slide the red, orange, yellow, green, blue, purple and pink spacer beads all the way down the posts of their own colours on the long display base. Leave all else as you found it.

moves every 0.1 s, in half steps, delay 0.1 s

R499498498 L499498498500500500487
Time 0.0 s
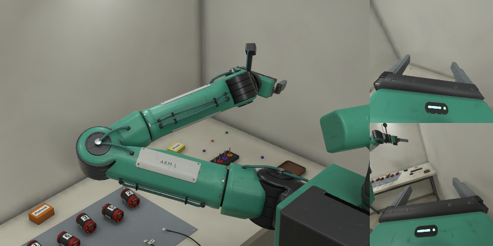C530 R675728536443507582582507557110e710756405 L544685631538529588589516457110e443687542

L499508502496496499500
L500524508490490499480
L502548515484484499500
L504568522478480498487
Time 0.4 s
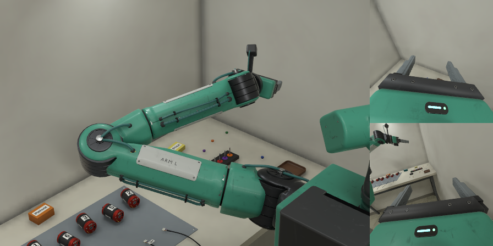C530 R675728536443507582582507557110e710756404 L545689632534533588591514460084e443686544

L504584524474476497500e521500571
L503596526474476497487e523506573
L502602521473476499500e525512574
L502604515473476499488
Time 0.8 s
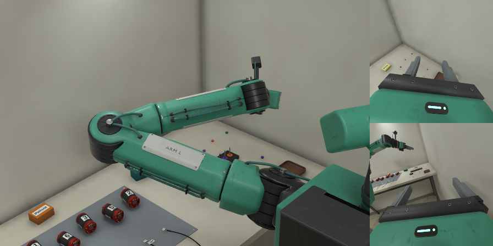C530 R675728536443507582582507557110e710756405 L545707638520548585596506474058e447685557

L502604507473476499500
L502606499473474499487
L502604492474474497500
L499604487474476497487
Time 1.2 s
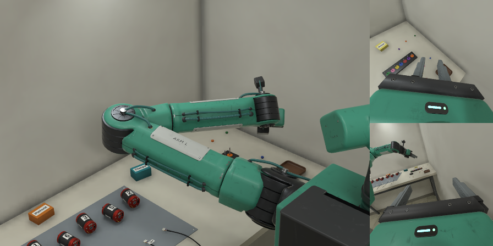C530 R675728536443507582582507557110e710756404 L546733639505566575600500493033e454689574

L498604485473476499500
L501604484473476499500
L499596487473476499500
L498582491473476499500
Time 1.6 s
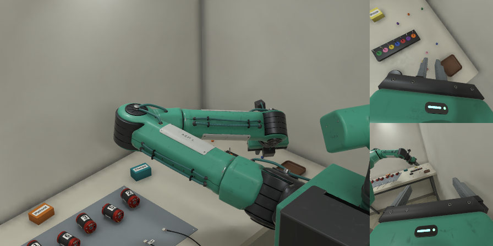C530 R675728536443507582582507557110e710756404 L546752637495578563600499509020e459693582

L498562493476478497500
L499544496480484496500
L499528498488490499500
L499516498494494500500
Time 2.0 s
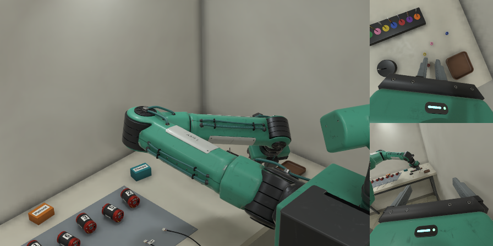C530 R675728536443507582582507557110e710756404 L545765637489587548597500523020e464699589

L501506498
L501500498500500500500
hold
L499498498
hold
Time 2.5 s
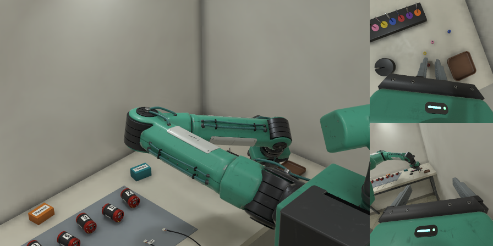C530 R675728536443507582582507557110e710756404 L546766636488588547597500524020e464700590

hold
hold
L499496498
hold
L499496498
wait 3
L497502495
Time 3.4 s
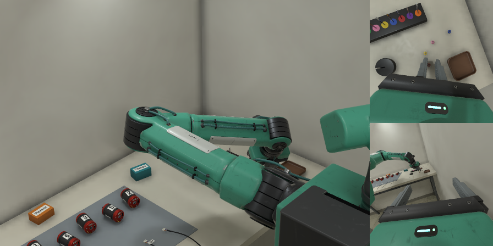C530 R675728536443507582582507557110e710756404 L545766636488587547597500524020e464700590

L496506493
L496508493
L498508493
L497510495
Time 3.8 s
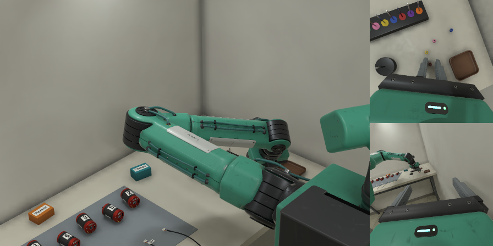C530 R675728536443507582582507557110e710756404 L545768635488587547597500524020e464699589

L499510498
L499510498
L501510498
L501510498
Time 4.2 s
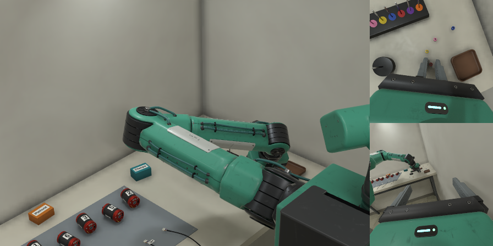C530 R675728536443507582582507557110e710756404 L545770635488588547597500524020e464700589

L499510498
L499510498
L499498498
hold
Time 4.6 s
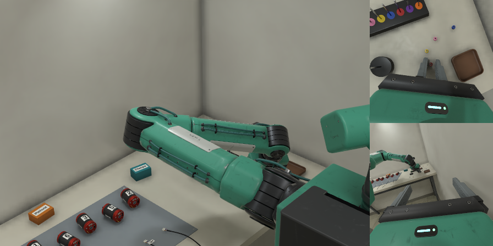C530 R675728536443507582582507557110e710756404 L545771635488587548597500524020e464700590

hold
hold
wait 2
L498498499500500500480
hold
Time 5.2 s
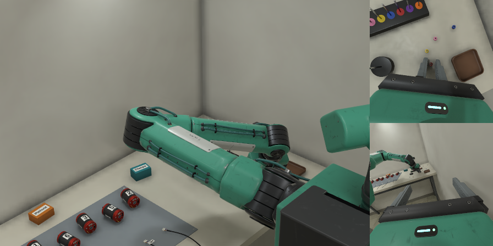C530 R675728536443507582582507557110e710756404 L545771635488588547597500524019e464700590

hold
L501498498
hold
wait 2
L499478498
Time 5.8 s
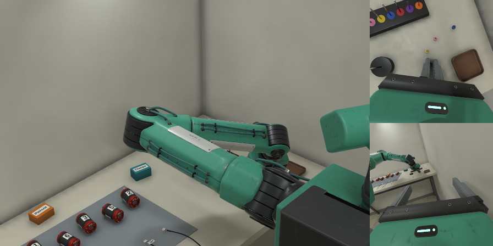C530 R675728536443507582582507557110e710756404 L545771635488588547597500524009e464700590

L498458499
L488438505500494500500
L475432516500488500500
L448448535500480500500
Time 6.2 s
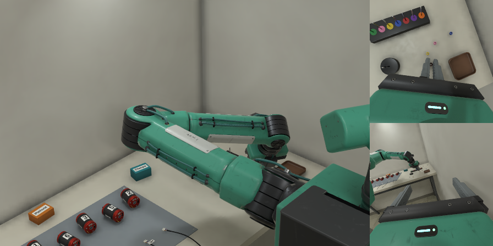C530 R675728536443507582582507557110e710756404 L542760637486588546596500528009e462697587

L424472553500476500500
L411490564500476500500
L411498564502476501500
L422500553502474501500e491494487
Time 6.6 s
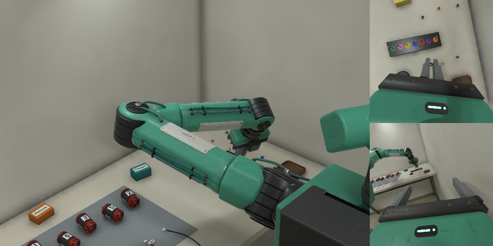C530 R675728536443507582582507557110e710756404 L525757650479588543590500544009e458691581

L441502539502474501500
L459504528500478500500
L472506519499484502500
L483506508
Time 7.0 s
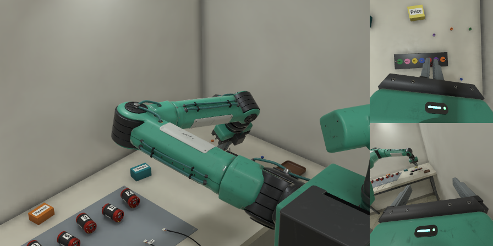C530 R675728536443507582582507557110e710756404 L515758657472588539581500558009e458691581

L493504502
L498502499
hold
hold
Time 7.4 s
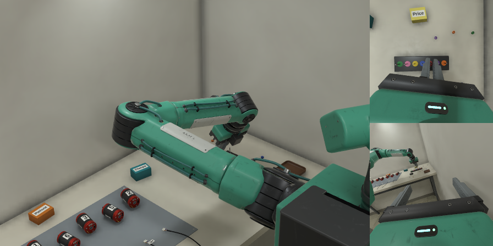C530 R675728536443507582582507557110e710756404 L514759657471587539581500559009e459692581

hold
L499496498
hold
hold
L501498498
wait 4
L499500498
L498502499
L498506499
L499510498
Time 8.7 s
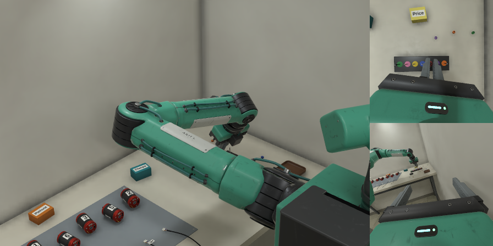C530 R675728536443507582582507557110e710756404 L514759657471587539581500559009e459692581

L499510498
L501508498
L501510498
L501510498
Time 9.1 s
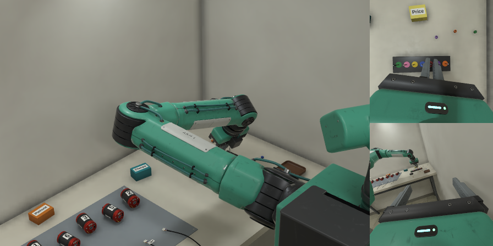C530 R675728536443507582582507557110e710756404 L514762657471587539581500559009e459692582

L499510498
L499508498
L501508498
L501510498
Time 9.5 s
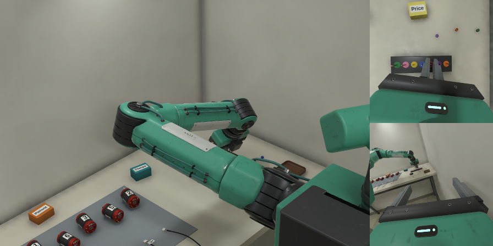C530 R675728536443507582582507557110e710756404 L514764657471587539581500559009e459692582

L501510498
L499510498
L499508498
L499508498500498500510
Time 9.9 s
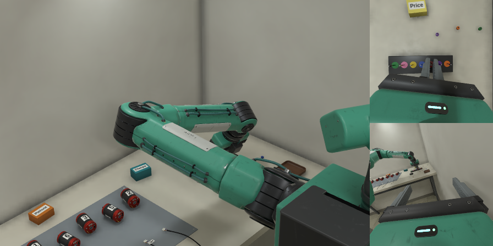C530 R675728536443507582582507557110e710756404 L514767657471587539581500559009e460692583

L501504498500498500505
hold
L501502498
hold
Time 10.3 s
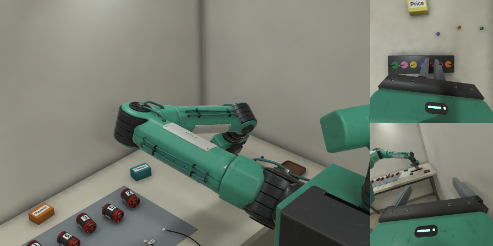C530 R675728536443507582582507557110e710756404 L514768657471587539580500559014e460693583

hold
L501486498
L501470498
L499456498
L499452502501502498506
L496456522502506501500
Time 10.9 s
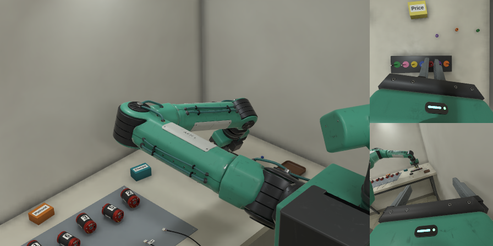C530 R675728536443507582582507557110e710756404 L514762657471587539581500559016e459691581

L494464548502512501500
L490484576504518501500
L487502594504522501500
L488512601506524502500
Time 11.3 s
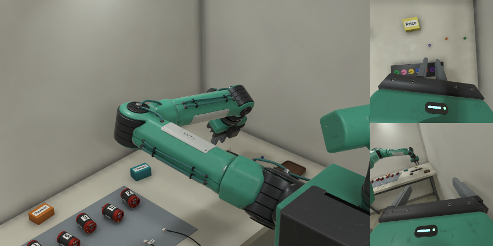C530 R675728536443507582582507557110e710756404 L513756670475587543586500551020e461694585

L488514599506526502500
L490522585506526502500
L492530564506524502500
L496534534506520502500
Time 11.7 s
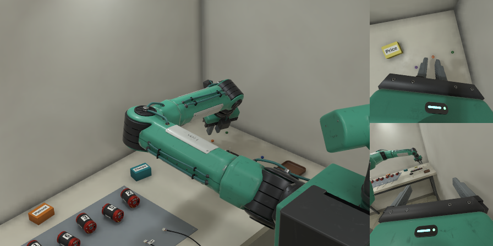C530 R675728536443507582582507557110e710756404 L511760687481585549593499537020e464699589

L499530512504518501500
L500520500
L499510498502504501500
L501504498
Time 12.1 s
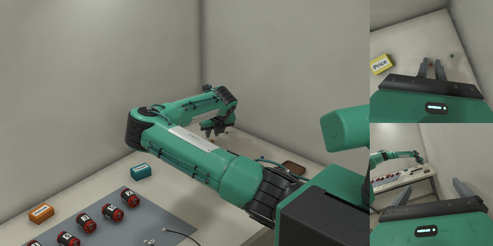C530 R675728536443507582582507557110e710756404 L510766692487584552597500525020e465700591

hold
hold
hold
L501500496
L501504498
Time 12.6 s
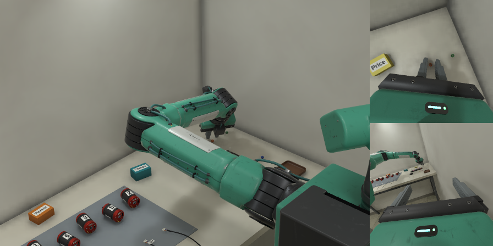C530 R675728536443507582582507557110e710756404 L510767692487584553597500525020e465700591

L501508498
L501508498
L501508498
L501508498
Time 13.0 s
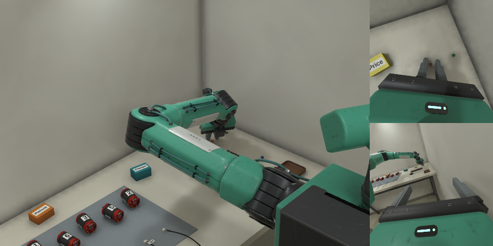C530 R675728536443507582582507557110e710756404 L510769693487584553597500525020e465701591

L501510498
L499510496
L501498498500500500480
hold
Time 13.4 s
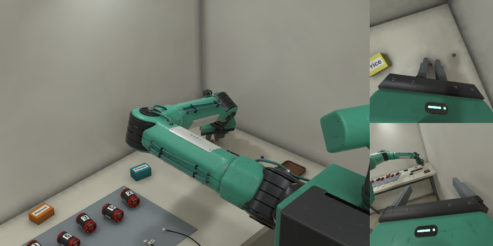C530 R675728536443507582582507557110e710756404 L510770693487584553597500525016e465701591

hold
hold
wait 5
L499478498
L499456496
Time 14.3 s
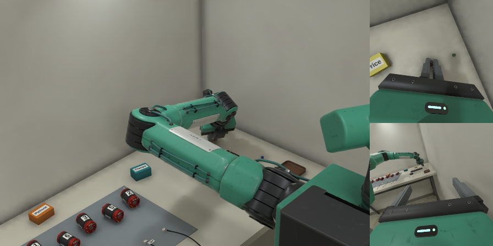C530 R675728536443507582582507557110e710756404 L510770693487584553597500525009e465701591

L503438488500494500500
L511434476500488500500
L519450457500482500500
L527470441500476500500
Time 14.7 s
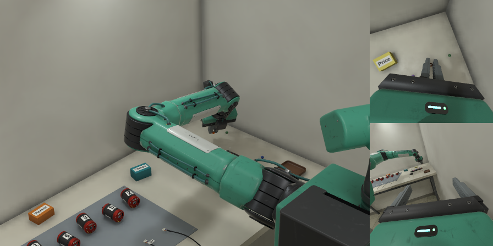C530 R675728536443507582582507557110e710756404 L512758689484584552595499530009e464698589

L532486432500474500500
L533496430499474502500
L530500432499476502500
L528502437500476500500
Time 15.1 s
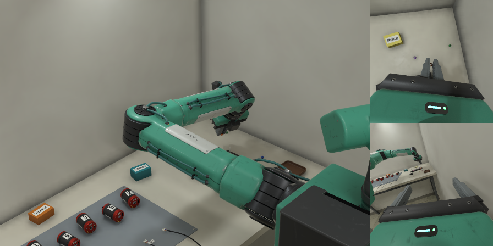C530 R675728536443507582582507557110e710756404 L518756677476584549589500545009e464698589

L522504452500480500500
L516508467500484500500
L507508481500490500500
L503506488
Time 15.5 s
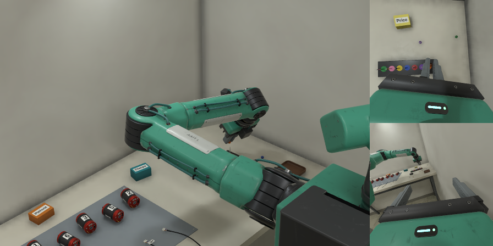C530 R675728536443507582582507557110e710756404 L523758667468584545581499558009e465700590

L500502494
hold
hold
hold
hold
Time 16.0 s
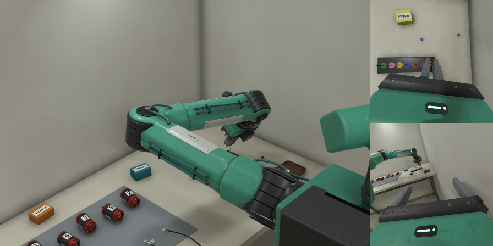C530 R675728536443507582582507557110e710756404 L523759666468584544581499559009e465700590

hold
L501498498
L498500499
L498504499
L498508499
L501508498
L501508498
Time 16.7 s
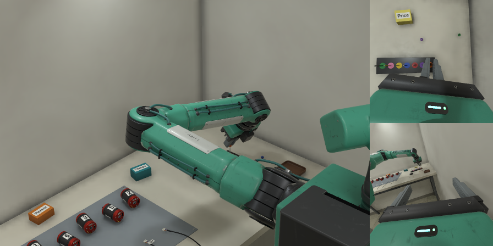C530 R675728536443507582582507557110e710756404 L522760667468584544581500559009e465700591

L501510498
L501510498
L501510498
L499508498
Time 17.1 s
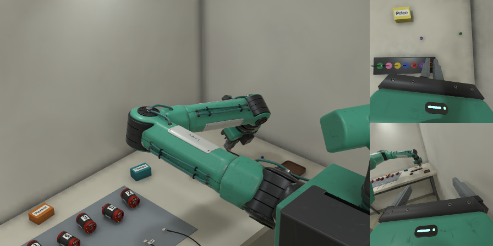C530 R675728536443507582582507557110e710756404 L523763667468584545581499559009e465700591

L499510498
L499510498
L501510498
L501508498
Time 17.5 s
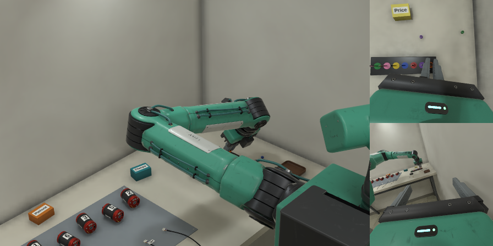C530 R675728536443507582582507557110e710756404 L522765667468584544581500559009e465701591

L501508498
L501508498500500500510
L501504498500500500505
L499498498
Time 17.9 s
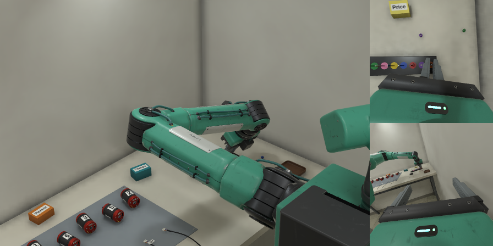C530 R675728536443507582582507557110e710756404 L523767667468584544581500559015e466701592

hold
hold
hold
L501482498
L501466498
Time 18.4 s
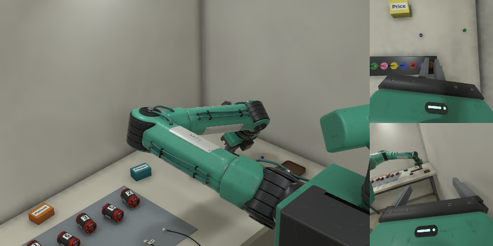C530 R675728536443507582582507557110e710756404 L522767667468584544581500559014e466701592

L501454498
L502452492500502500506
L514458475498506499500
L527468456498512499500
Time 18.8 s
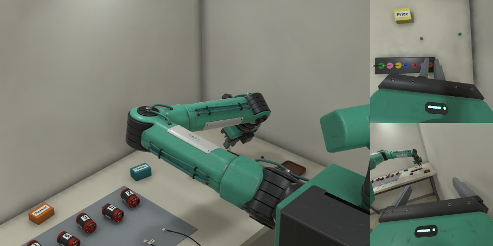C530 R675728536443507582582507557110e710756404 L523758666469584545581500558020e464699590

L536486442496518499500
L541500439496522499500
L541508437497524497500e493494490
L539514436497526497500
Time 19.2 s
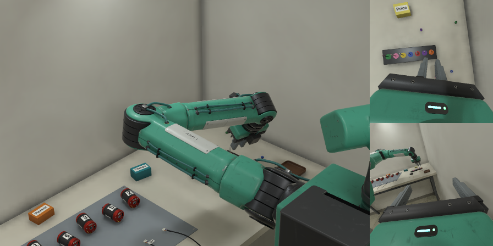C530 R675728536443507582582507557110e710756404 L531757654475585546588500547020e463696587

L536522442495526496500
L531532451494524498500
L519536470496520499500
L508532488496516499500
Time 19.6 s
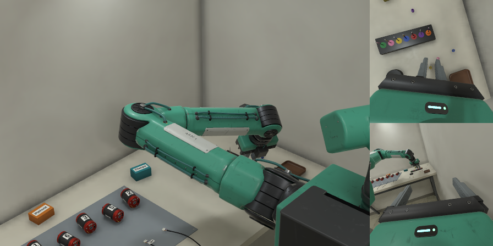C530 R675728536443507582582507557110e710756404 L538762643485587547595500530020e462695586

L501522496498510499500
L501512498
hold
hold
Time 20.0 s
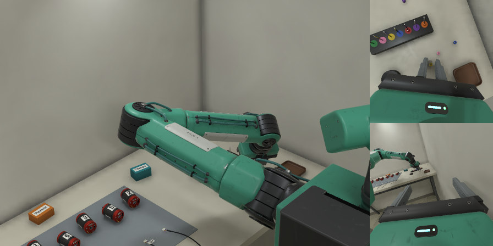C530 R675728536443507582582507557110e710756404 L538767642488587547597500524020e462694586

hold
L501500498
L501504498
L501510498
L501510498
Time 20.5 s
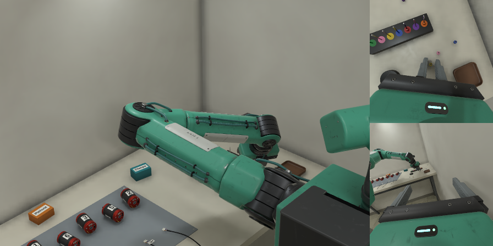C530 R675728536443507582582507557110e710756404 L539768642488587547597500524020e462695586

L501510498
L501508498
L499510498
L499510498
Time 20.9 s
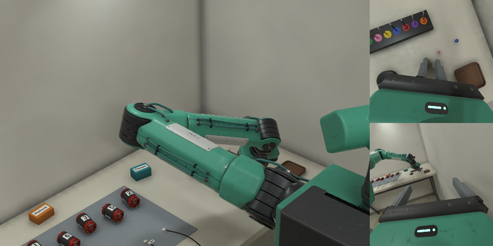C530 R675728536443507582582507557110e710756404 L539770642488587547597500524020e462695587

hold
L501498498
hold
hold
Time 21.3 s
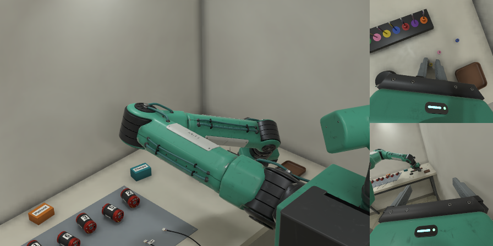C530 R675728536443507582582507557110e710756404 L539771642488587547597500524020e462696587

hold
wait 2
L499498498500500500480
hold
hold
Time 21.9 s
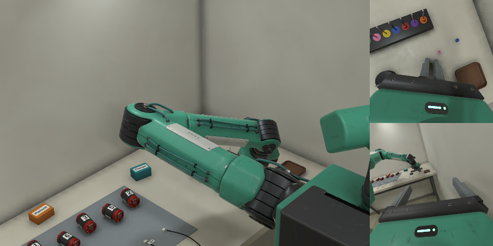C530 R675728536443507582582507557110e710756404 L539771642488587547597500524009e462696587

hold
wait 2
L500478500
L498458499
L487438501500494500500
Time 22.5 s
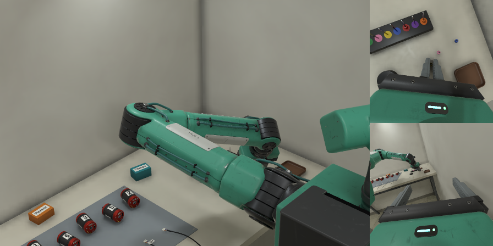C530 R675728536443507582582507557110e710756404 L539768643488587547597500524009e462695587

L472432502501486498500
L443448509500480500500
L421472515500478500500
L408492517500476500500
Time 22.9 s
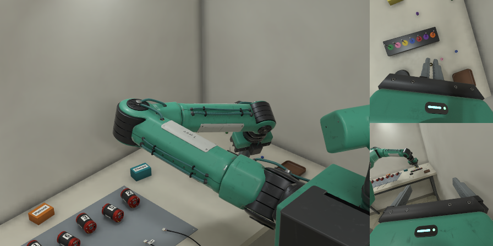C530 R675728536443507582582507557110e710756404 L528757645482587545593500536009e458687579

L408498517500474500500e481468459
L416502515500474500500e489478472
L430502511500476500500e495486482
L448504508499480502500e496494491
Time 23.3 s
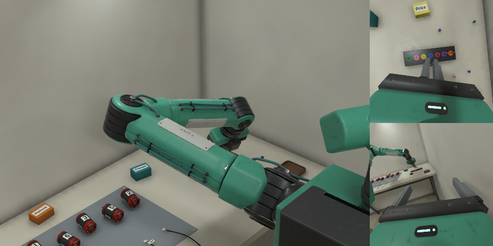C530 R675728536443507582582507557110e710756404 L512757648476588542586499551009e455682573

L465506505499484502500
L481506501502490501500
L492506500
L497502497
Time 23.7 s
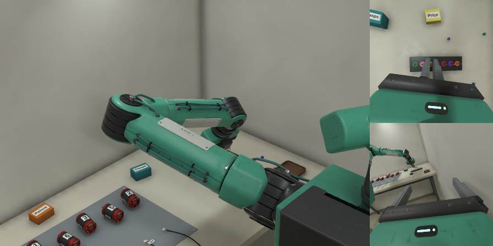C530 R675728536443507582582507557110e710756405 L506759649471587539580500559009e455681571

hold
hold
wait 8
L502498499
L503498497
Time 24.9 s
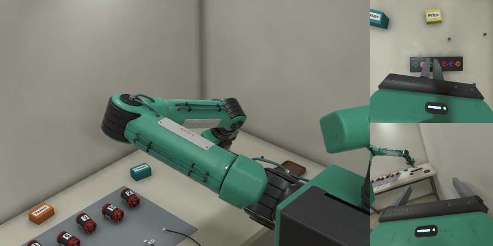C530 R675728536443507582582507557110e710756405 L506759649471587539581500559009e455681571

L503498497
hold
L501502498
L499508498
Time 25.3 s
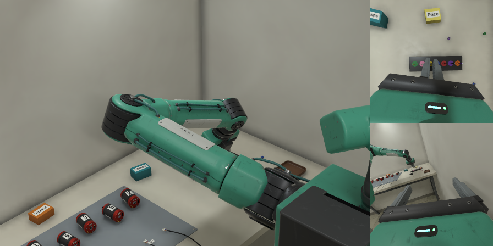C530 R675728536443507582582507557110e710756405 L506759649471587539581500559009e455681572

L499510498
L499510498
L501510498
L501510498
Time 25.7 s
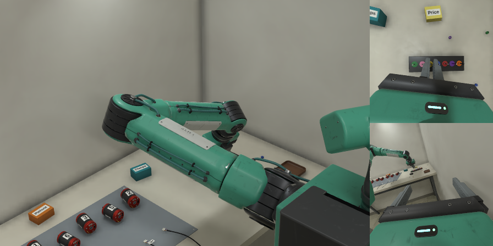C530 R675728536443507582582507557110e710756405 L506762649471587539581500559009e455682573

L501508498
L501508498
L501510498
L501510498
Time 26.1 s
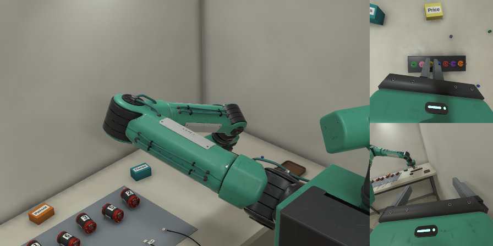C530 R675728536443507582582507557110e710756405 L506764649471587539581500559009e456682573

L499510498
L499510498
L501510498
L501506498500500500510
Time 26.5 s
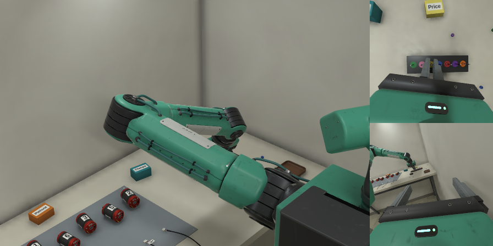C530 R675728536443507582582507557110e710756405 L506767649472587539581500559009e456683574

L499502498500500500505
hold
hold
hold
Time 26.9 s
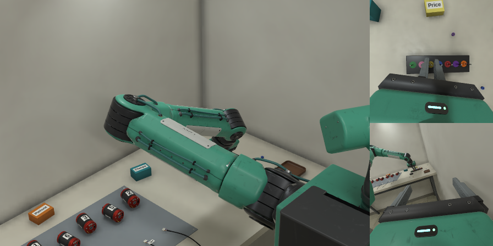C530 R675728536443507582582507557110e710756405 L506768649472587539581500559014e456683574

hold
L501482498
L501466498
L501454498
L501452502500502500506
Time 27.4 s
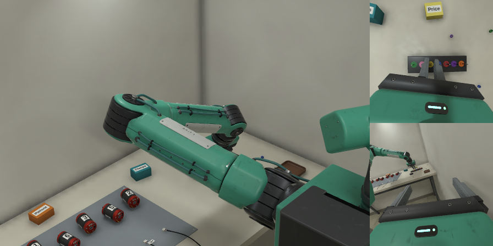C530 R675728536443507582582507557110e710756405 L506762649472587539581500559014e456681573

L508458523500506500500
L515466548500512500500
L522484575502520501500
L528498591504524501500
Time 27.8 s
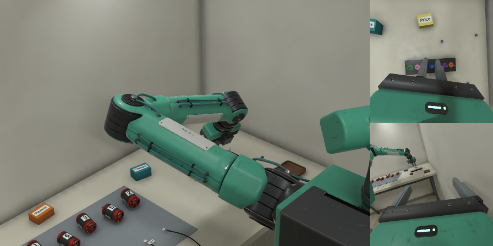C530 R675728536443507582582507557110e710756405 L509755658475587542585500552020e457684576

L529506600504526501500
L531506603504526501500
L531506603504526501500
L531508601504526501500
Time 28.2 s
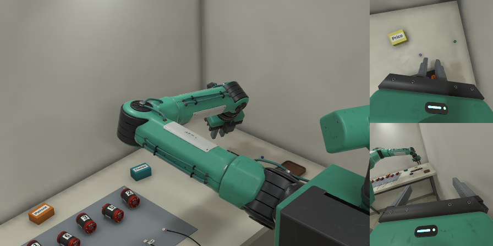C530 R675728536443507582582507557110e710756405 L515757678481586547593500537020e461693585

L531508601504528499500
L532510599506528500500
L526516584506526502500
L521526564506526502500
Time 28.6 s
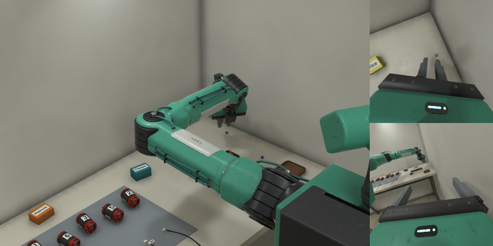C530 R675728536443507582582507557110e710756404 L522760701492585552599500517020e472710598

L512528537504522501500
L504526514504518501500
L502518501
L501510496
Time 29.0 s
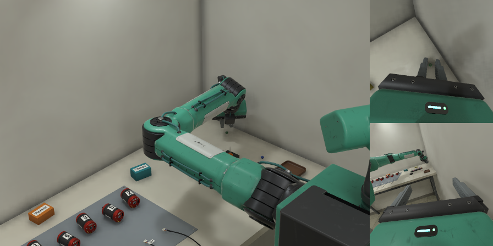C530 R675728536443507582582507557110e710756404 L523766706497584554600500504020e474713599

L501504498
L501500498
hold
hold
hold
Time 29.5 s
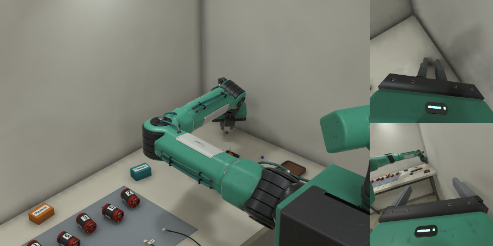C530 R675728536443507582582507557110e710756404 L523766706497584554600500504020e474713599

hold
L499496498
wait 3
L499500498
L499504498
L499508496
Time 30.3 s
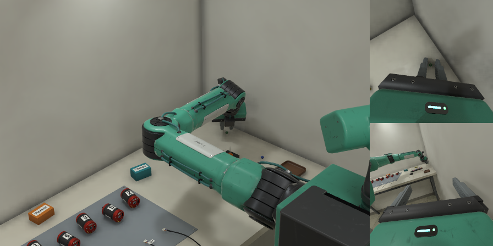C530 R675728536443507582582507557110e710756404 L523767706498584554600500504020e474713599

L501510496
L501510498
L501508498
L499508498
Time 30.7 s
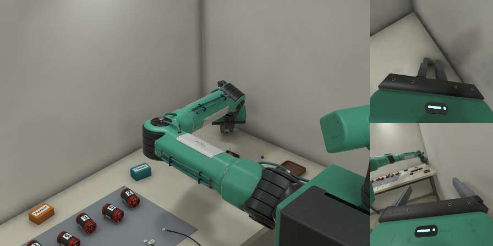C530 R675728536443507582582507557110e710756404 L523769706498584554600500504020e474713599

L499508496
L501496498
hold
hold
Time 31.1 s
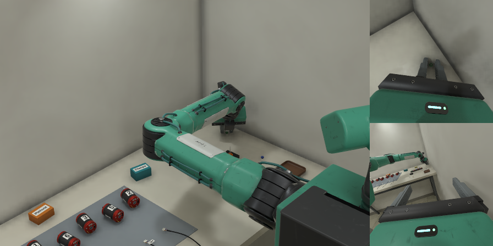C530 R675728536443507582582507557110e710756404 L523770706498584554600500504020e474713600

hold
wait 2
L499498496500500500480
hold
hold
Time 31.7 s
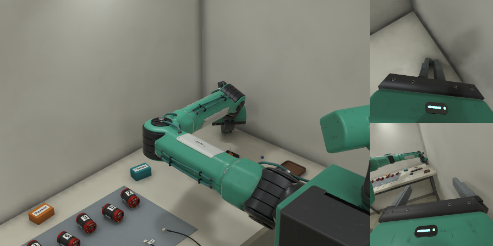C530 R675728536443507582582507557110e710756404 L523770706498584554600500504009e474713599

hold
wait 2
L501478498
L499456496
L494436486500496500500
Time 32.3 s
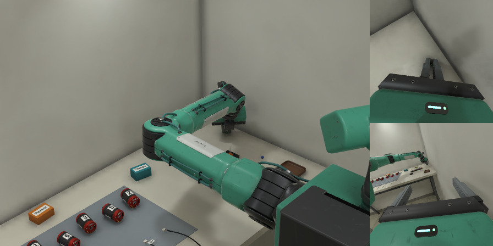C530 R675728537443507582582507557110e710756404 L523767706498584554600500504009e474712599

L487432467500490500500
L476448439502482501500
L466472415502478501500
L461490403500478500500
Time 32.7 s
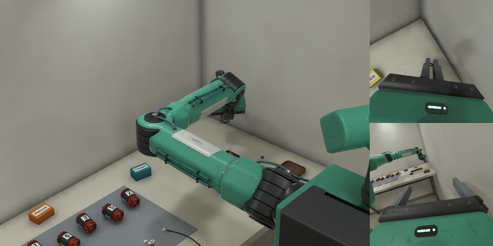C530 R675728536443507582582507557110e710756404 L520757697492584554599500513009e466702592

L458496399498478499500
L460498399498478499500e467430443
L461500397500476500500e472438444
L460500399500476500500e475444443
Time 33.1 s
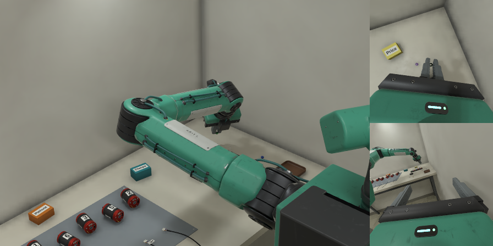C530 R675728536443507582582507557110e710756404 L512756676484584553596500529009e459686580

L460500399498478499500e479446442
L461498397498478499500e482450441
L462500400500476500500
L465502413500476500500
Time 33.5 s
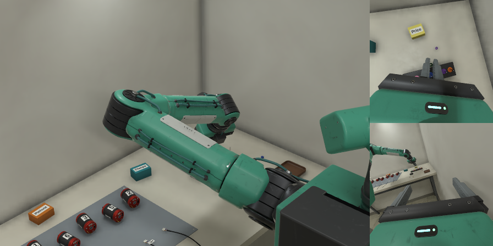C530 R675728536443507582582507557110e710756405 L504756655476584549590500544009e455675567

L472502430498478499500
L481504451498482501500
L487506465499484502500
L493508479
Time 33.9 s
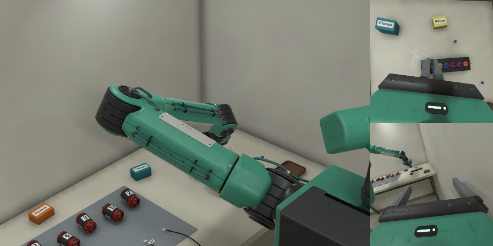C530 R675728536443507582582507557110e710756405 L499757642469584545582500557009e454670562

L495506490
L497504495
hold
hold
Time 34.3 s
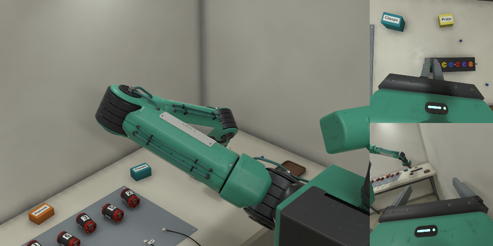C530 R675728536443507582582507557110e710756405 L498759640468584544581500559009e454670562

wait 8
L501498498
L502500499
L502504499
L501508498
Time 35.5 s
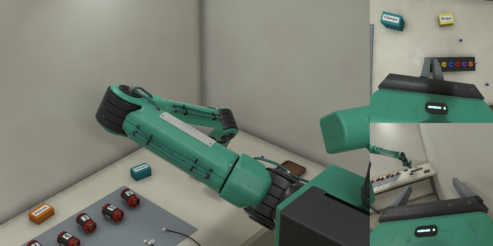C530 R675728536443507582582507557110e710756405 L498759640468584544581500559009e454671563

L501510498
L501510498
L501510498
L499510498
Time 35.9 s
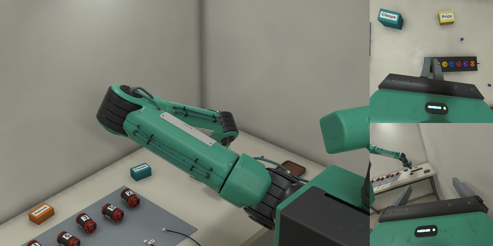C530 R675728536443507582582507557110e710756405 L498762640468584544581500559009e455671564

L499510498
L499508498e498512506
L501508498
L501510498
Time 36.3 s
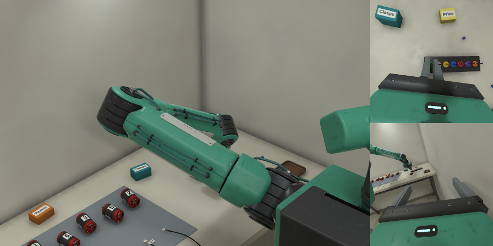C530 R675728536443507582582507557110e710756405 L498764640468584544581500559009e454673565

L501510498
L501510498
L499510498
L499508498500500500510
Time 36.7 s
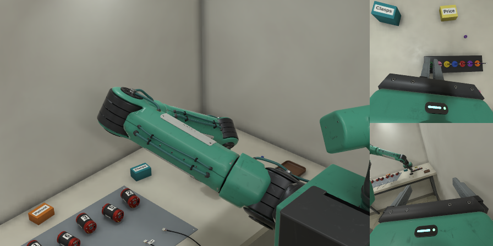C530 R675728536443507582582507557110e710756405 L498767640468584544581500559009e455674566

L501502498500500500505
hold
hold
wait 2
L498482499
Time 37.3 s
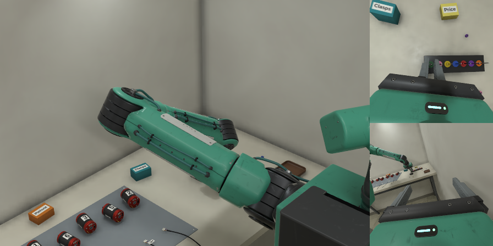C530 R675728536443507582582507557110e710756405 L498767640468584544581500559014e455674566

L498466499
L499454498
L504454499500500500506
L524458509501504498500
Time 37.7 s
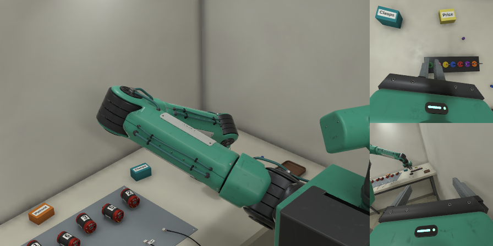C530 R675728536443507582582507557110e710756405 L498761640468584544581500559014e454671563

L548466522499508498500
L570482533498512499500
L584498541498516499500e515558569
L592506543498518499500e522572577
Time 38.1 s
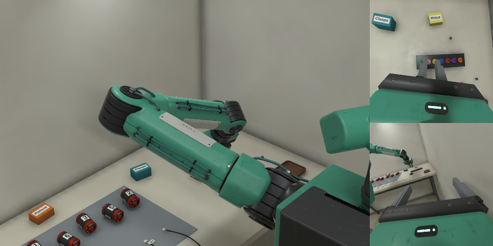C530 R675728536443507582582507557110e710756405 L507755645471584545584500555020e456674568

L592506543501516498500e528576577
L592506541501516498500
L592506541500518500500
L592508543498518499500
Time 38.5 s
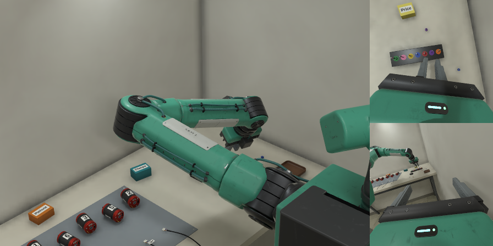C530 R675728536443507582582507557110e710756404 L529757655478585547590500543020e463694587

L590512541498516499500
L577518535501516498500
L559526525501516498500
L533530514501514498500
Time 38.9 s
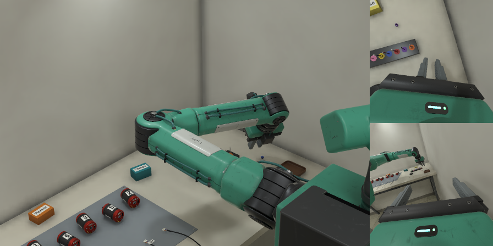C530 R675728537443507582582507557110e710756404 L544760663483586549594500533020e471708597

L513530504500512500500
L502522499
L501510498
L501502498
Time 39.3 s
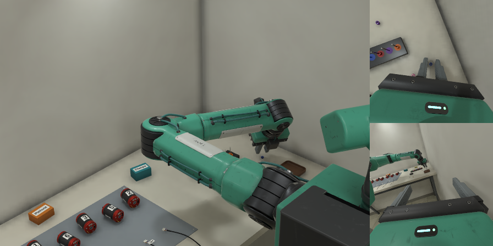C530 R675728536443507582582507557110e710756404 L549766665487586549597500525020e473712599

hold
L499498498
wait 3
L501500498
L500504500
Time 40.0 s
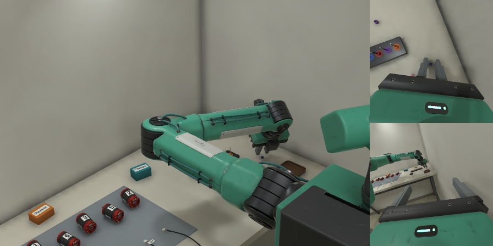C530 R675728536443507582582507557110e710756404 L549767665487586550597500525020e473712599

L500508500
L500510500
L500510500
L499510498
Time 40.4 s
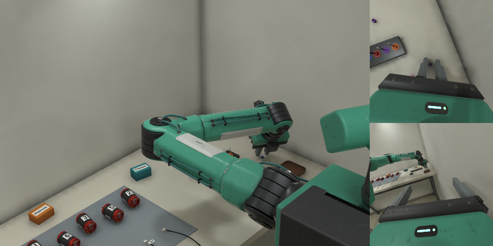C530 R675728536443507582582507557110e710756404 L549769666487586550597500525020e473713599

L499510498
L499508498
L501498498
hold
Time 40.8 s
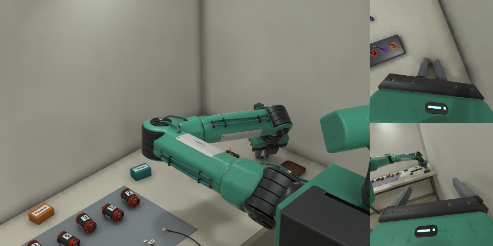C530 R675728536443507582582507557110e710756404 L549770666487586550597500525020e473713599

hold
hold
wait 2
L499498498500500500480
hold
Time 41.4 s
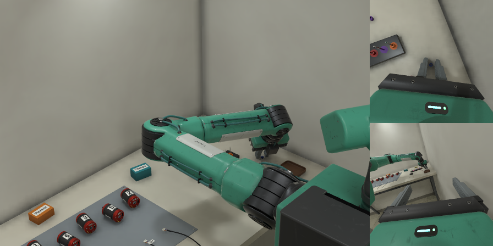C530 R675728536443507582582507557110e710756404 L549770666487586550597500525009e473713599

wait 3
L500498500
hold
hold
L499494498
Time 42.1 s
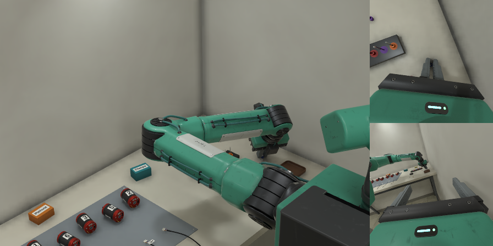C530 R675728536443507582582507557110e710756404 L549770666487586549597500525009e473713599

L499478498
L499458498
L489440495500496500500
L474432490500490500500
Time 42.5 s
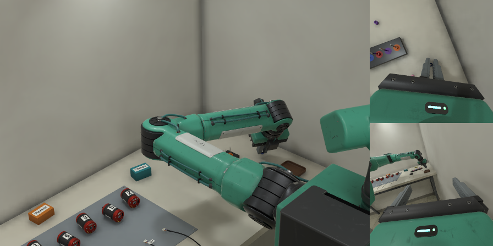C530 R675728536443507582582507557110e710756404 L548763665487586549597500526009e473711598

L451448482500484500500
L432472476500482500500
L418490472500480500500
L417496472500480500500
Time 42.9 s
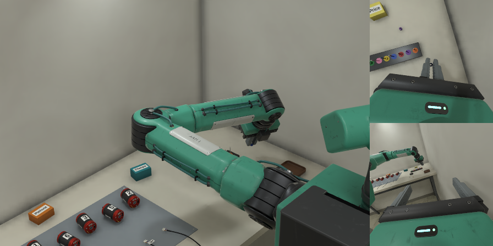C530 R675728536443507582582507557110e710756404 L535756661481586548593500538009e465699591

L418498472500480500500
L422500473500480500500
L426500475500480500500e479456458
L434502477500480500500
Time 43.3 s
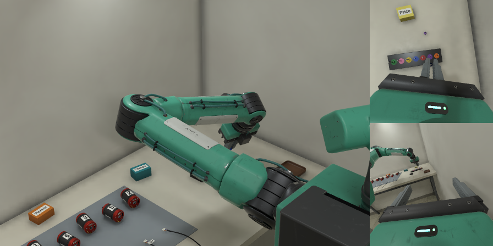C530 R675728536443507582582507557110e710756404 L519757656474586544586500551009e460685581

L451504482500484500500
L467506486500488500500
L481506493499492502500
L491506495
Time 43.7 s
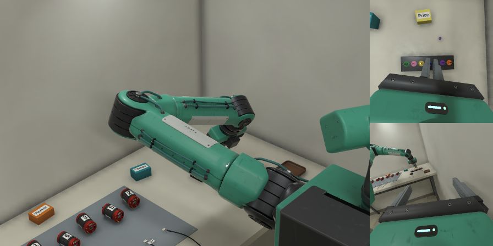C530 R675728536443507582582507557110e710756405 L511758653470586541581500559009e458682577

hold
hold
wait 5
L498498499
L498500501
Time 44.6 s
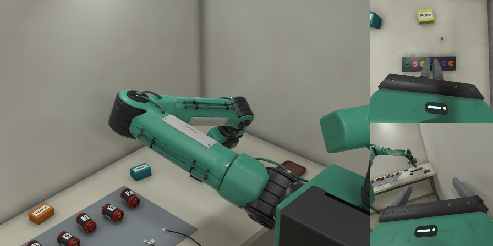C530 R675728536443507582582507557110e710756404 L511759653470586541581500559009e458682577

hold
L501502498
L501506498
L499510498
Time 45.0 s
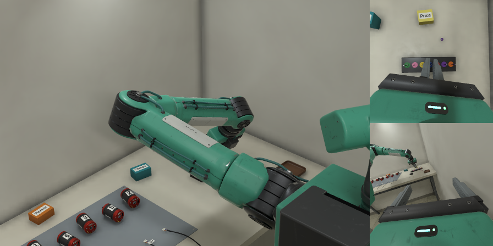C530 R675728536443507582582507557110e710756404 L511760654470586541581500559009e459682578

L499510498
L499512498
L501512498
L499510498
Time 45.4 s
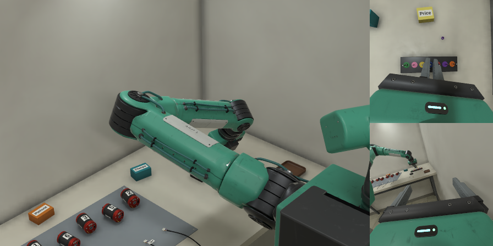C530 R675728536443507582582507557110e710756404 L510762654470586541581500559009e459682578

L499508498
L499508498
L501510498
L501510498
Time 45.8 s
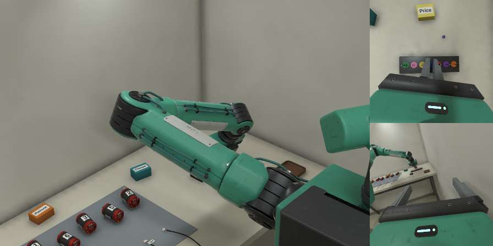C530 R675728536443507582582507557110e710756404 L510765654470586541581500559009e459683579

L501508498
L501508498
L499508498500500500510
L499504498500500500505
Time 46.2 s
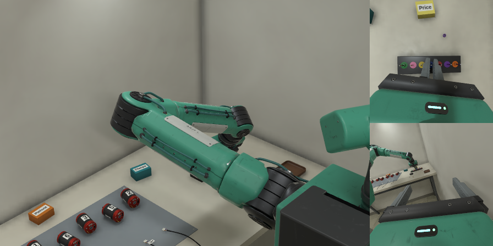C530 R675728536443507582582507557110e710756404 L511767654470586541581500559009e460684580

hold
L501498498
hold
hold
L501482498
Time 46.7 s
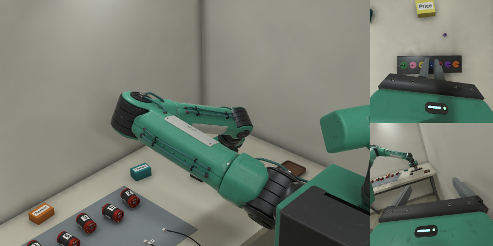C530 R675728536443507582582507557110e710756404 L510767654470586541581500559014e460684580

L501466498
L499454498
L498452501501502498506
L493460519500506500500
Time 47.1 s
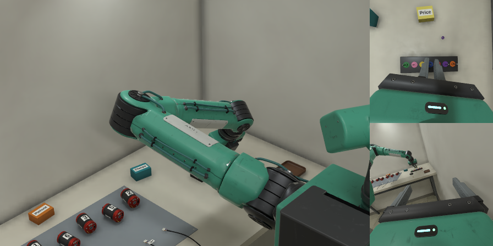C530 R675728536443507582582507557110e710756404 L510760654470586541581500559015e459681577

L487470538502510501500
L481488553502514501500
L480500557502518501500
L480510557502520501500
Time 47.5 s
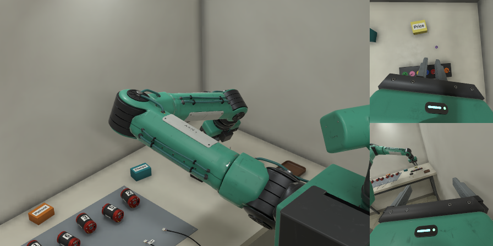C530 R675728536443507582582507557110e710756404 L507757664474586545586500551020e459682578

L481514557502522501500
L483520553502522501500
L485528546502520501500
L490532528502518501500
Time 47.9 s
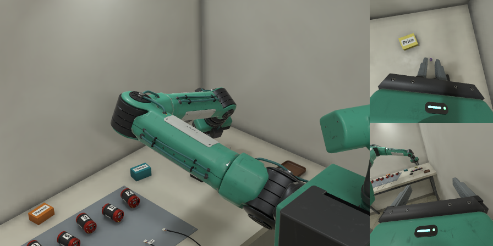C530 R675728536443507582582507557110e710756404 L504760674480585548592500538020e460684580

L495530511502514501500e499514504
L500518500
L501510496
hold
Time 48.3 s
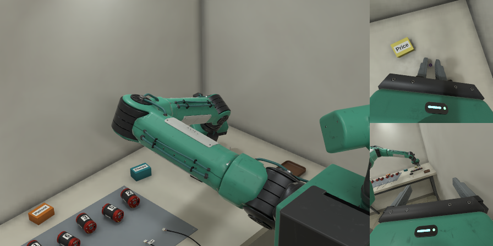C530 R675728536443507582582507557110e710756404 L503766677484585550595500531020e460686581

hold
hold
L501500498
L501504498
L501508496
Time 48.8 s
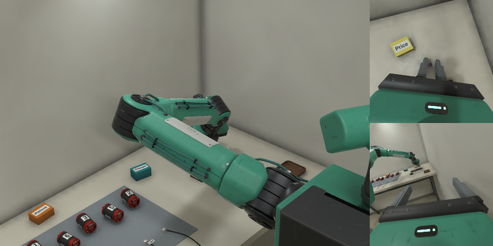C530 R675728536443507582582507557110e710756404 L503767677484585550595500531020e460687582

L501510496
L501510496
L501508498
L501508498
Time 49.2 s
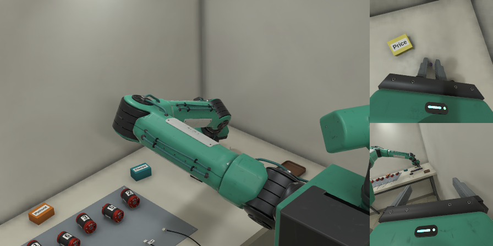C530 R675728536443507582582507557110e710756404 L503770677483585550595500531020e460687582

L501508498
L501498498500500500481
hold
hold
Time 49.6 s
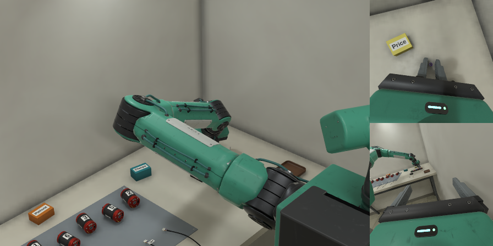C530 R675728536443507582582507557110e710756404 L503770677483585550595500531019e460688583

hold
hold
hold
hold
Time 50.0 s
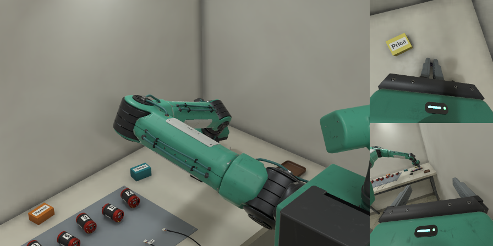C530 R675728536443507582582507557110e710756404 L503770677484585550595500531009e460688583

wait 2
L499478498
L501456496
L509436490500494500500
L521434479500486500500
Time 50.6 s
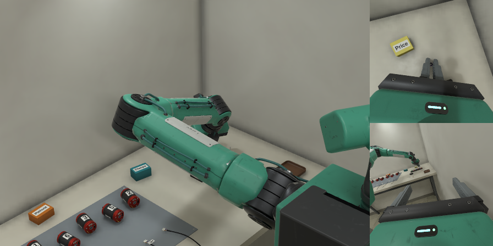C530 R675728536443507582582507557110e710756405 L503765677483585550595500531009e460686581

L535450464500478500500
L549474452500474500500
L554492449500474500500
L549500452499474502500
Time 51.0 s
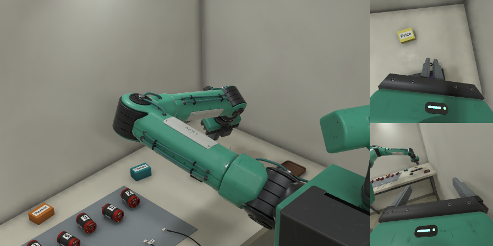C530 R675728536443507582582507557110e710756404 L513756668475585547588500548009e461687583

L536506462499476502500
L524508476500482500500
L513506485500490500500
L507504491
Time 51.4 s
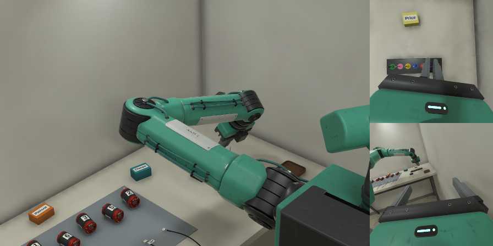C530 R675728536443507582582507557110e710756405 L519758663469585543581500559009e462691586

L504502495
hold
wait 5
L498498499
hold
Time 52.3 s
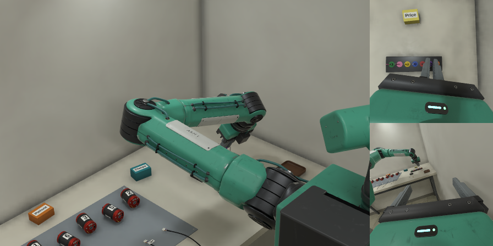C530 R675728536443507582582507557110e710756404 L519759662468585543581500559009e463692587

L498500499
hold
L499502498
L499506498
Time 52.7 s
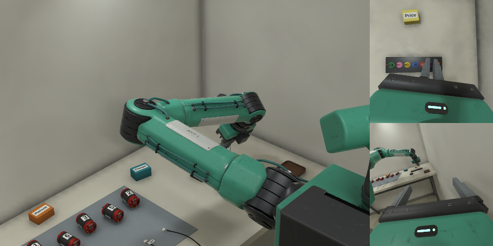C530 R675728536443507582582507557110e710756404 L519759662468585543581500559009e463692587

L501508498
L501510498
L501510498
L499510498
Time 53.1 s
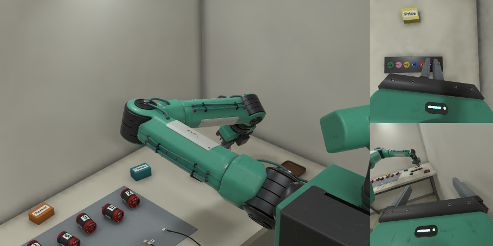C530 R675728536443507582582507557110e710756404 L519761662468585543581500559009e463693587

L499510498
L499510498
L501510498
L501508498
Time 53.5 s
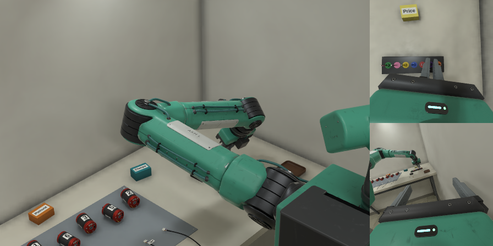C530 R675728536443507582582507557110e710756404 L519764662468585543581500559009e463693588

L501508498
L499508498
L499510498
L499508498500500500510
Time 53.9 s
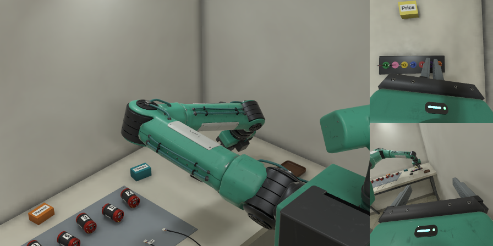C530 R675728536443507582582507557110e710756404 L519766662468585543581500559009e464694588

L501502498500500500505
hold
hold
L499498498
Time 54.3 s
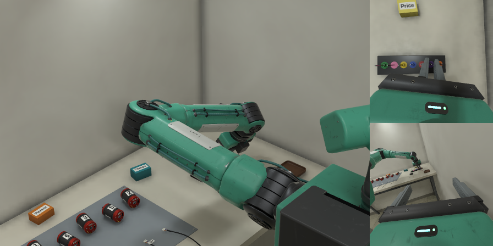C530 R675728536443507582582507557110e710756404 L519767662468585543581500559014e464694589

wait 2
L499482498
L501466498
L501454498
L505452497501502498506
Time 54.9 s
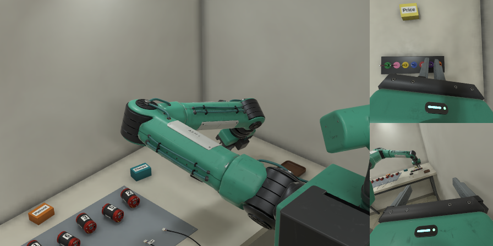C530 R675728536443507582582507557110e710756404 L519763662468585543581500559014e463693588

L525460486500508500500
L548470476498516499500
L570492466498524499500
L579510463499530498500
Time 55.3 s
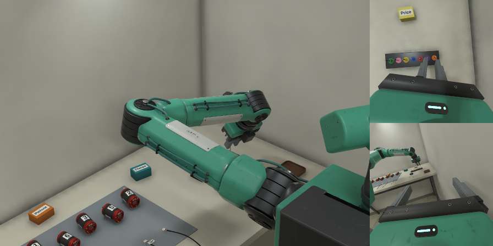C530 R675728536443507582582507557110e710756404 L528756658474585545586500550020e464694588

L571526464497532497500
L556534470497532497500
L534536483498528499500
L515532492498522499500
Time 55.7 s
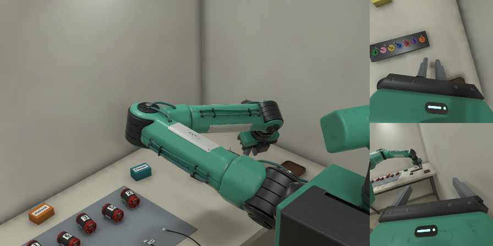C530 R675728536443507582582507557110e710756404 L540763653485586548595500530020e465697591

L503522497
L499510498501504498500
hold
hold
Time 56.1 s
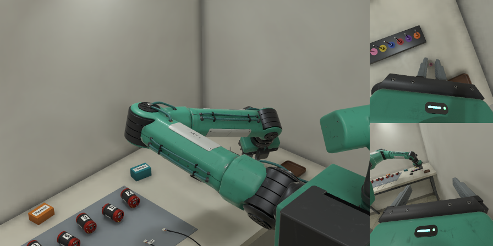C530 R675728536443507582582507557110e710756404 L540767652488587548597500525020e465697590

L501498498
hold
hold
L500502500
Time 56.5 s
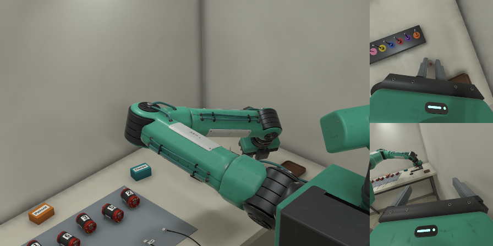C530 R675728536443507582582507557110e710756404 L541767652488587548597500525020e465697590

L501508498
L501510498
L501510498
L501510498
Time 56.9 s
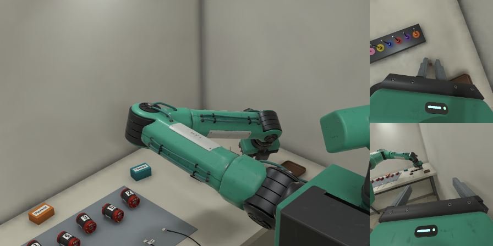C530 R675728536443507582582507557110e710756404 L541769653488587548597500525020e465698591

L501510498
L501510498
L501508498
hold
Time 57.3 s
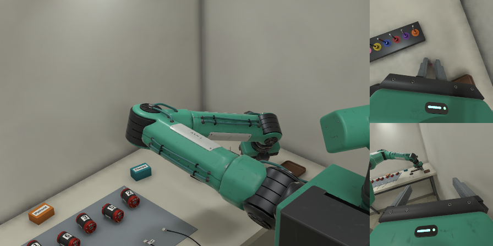C530 R675728536443507582582507557110e710756404 L541771653488587548597500525020e466698591

L499498498
hold
hold
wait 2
L501498498
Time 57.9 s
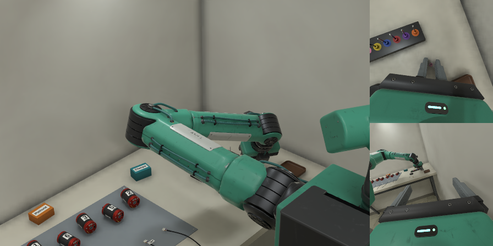C530 R675728536443507582582507557110e710756404 L541771653488587548597500525020e466698591

L501498498500500500480
hold
hold
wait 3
L498478499
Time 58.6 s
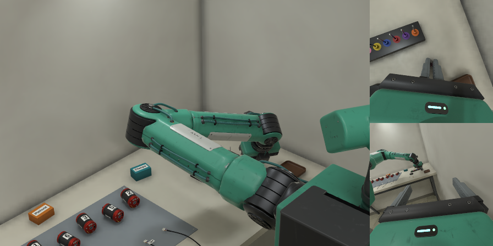C530 R675728536443507582582507557110e710756404 L541771653488587548597500525009e466698591

L496458499
L489438495500496500500
L475432493500490500500
L453448491500484500500
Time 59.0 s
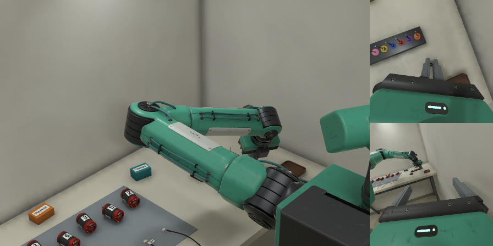C530 R675728536443507582582507557110e710756404 L539761652487587548596500527009e464693588

L431472486500480500500
L420488483500480500500
L418496483500480500500
L418500483499480502500e486456456
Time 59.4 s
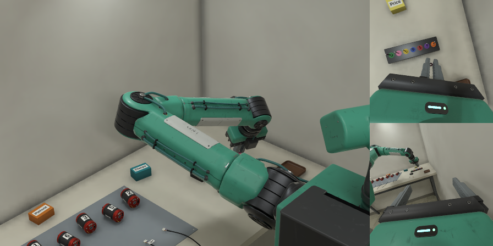C530 R675728536443507582582507557110e710756404 L527756650481587546592500538009e460683581

L420500483499480502500e486462456
L426500483500480500500e488468461
L434502485500480500500
L449504489500484500500
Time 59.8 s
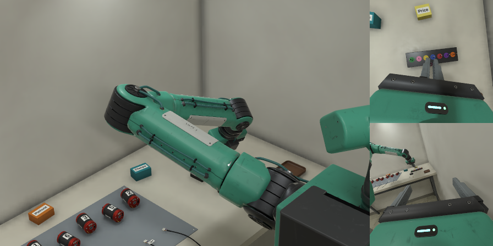C530 R675728536443507582582507557110e710756404 L509757646474587542585500553009e457673570

L463506491499488502500
L481506494500492500500
L491506495
L497502497
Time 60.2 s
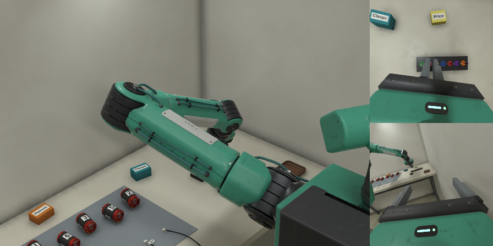C530 R675728536443507582582507557110e710756404 L502759645471587540580500559009e456671568

hold
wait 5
L501500496
hold
L501500496
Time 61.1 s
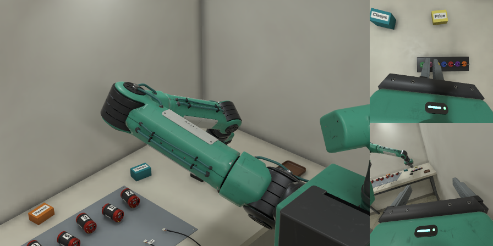C530 R675728536443507582582507557110e710756404 L502759645471587540580500559009e456671568

L501502496
L499506498
L499510498
L499510498
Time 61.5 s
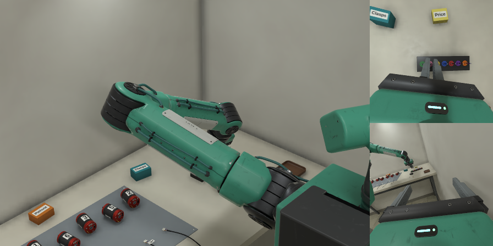C530 R675728536443507582582507557110e710756404 L502760645471587540581500559009e457672568

L501510498
L501510498
L501510498
L499510498
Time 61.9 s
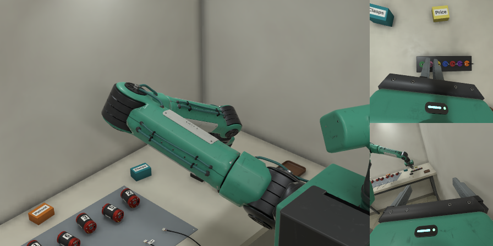C530 R675728536443507582582507557110e710756404 L502763645471587540580500559009e457673570

L501510498
L501508498
L501508498
L499510498
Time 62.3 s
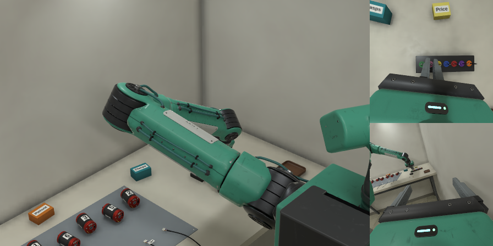C530 R675728536443507582582507557110e710756404 L503765645471587540580500559009e457673571

L499510498
L499508498500500500510
L501502498500500500505
hold
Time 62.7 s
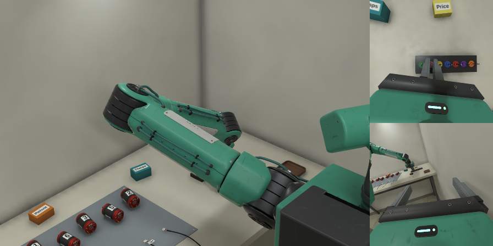C530 R675728536443507582582507557110e710756404 L502768645471587540581500559015e457674571

hold
hold
hold
L499482498
L499466498
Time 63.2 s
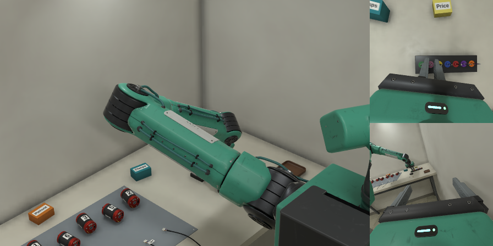C530 R675728536443507582582507557110e710756404 L503767645471587540581500559014e457674571

L499454498
L501450496500500500524e495492482
L507446491
L511442482500500500540
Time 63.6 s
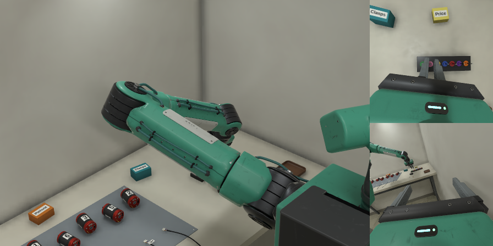C530 R675728536443507582582507557110e710756404 L503760645471587540581500559020e457671568

L521446469500500500524
L529454458500500500527
L534462454
L535468452500500500527
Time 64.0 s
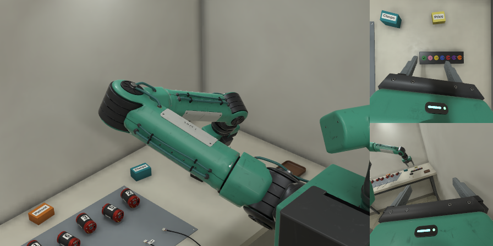C530 R675728536443507582582507557110e710756405 L508748638471587540581500559086e456667563

L526476460
L516484473
L508492486
hold
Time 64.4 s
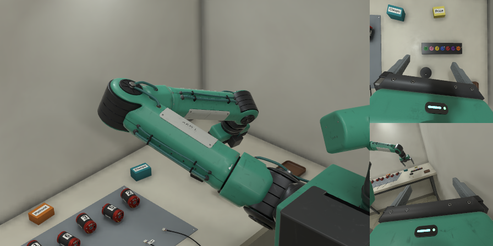C530 R675728536443507582582507557110e710756405 L513744631471587540581500559110e456666561

hold
hold
hold
hold
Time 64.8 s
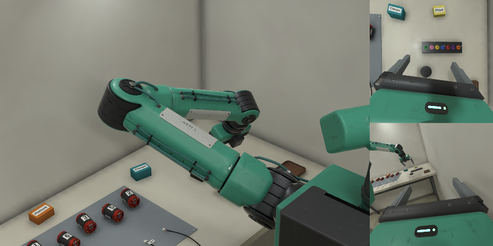C530 R675728536443507582582507557110e710756405 L513744631471587540581500559110e456666561

hold
hold
hold
hold
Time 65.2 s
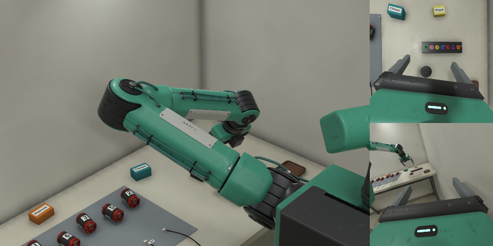C530 R675728536443507582582507557110e710756405 L513744631471587540581500559110e456666561

done
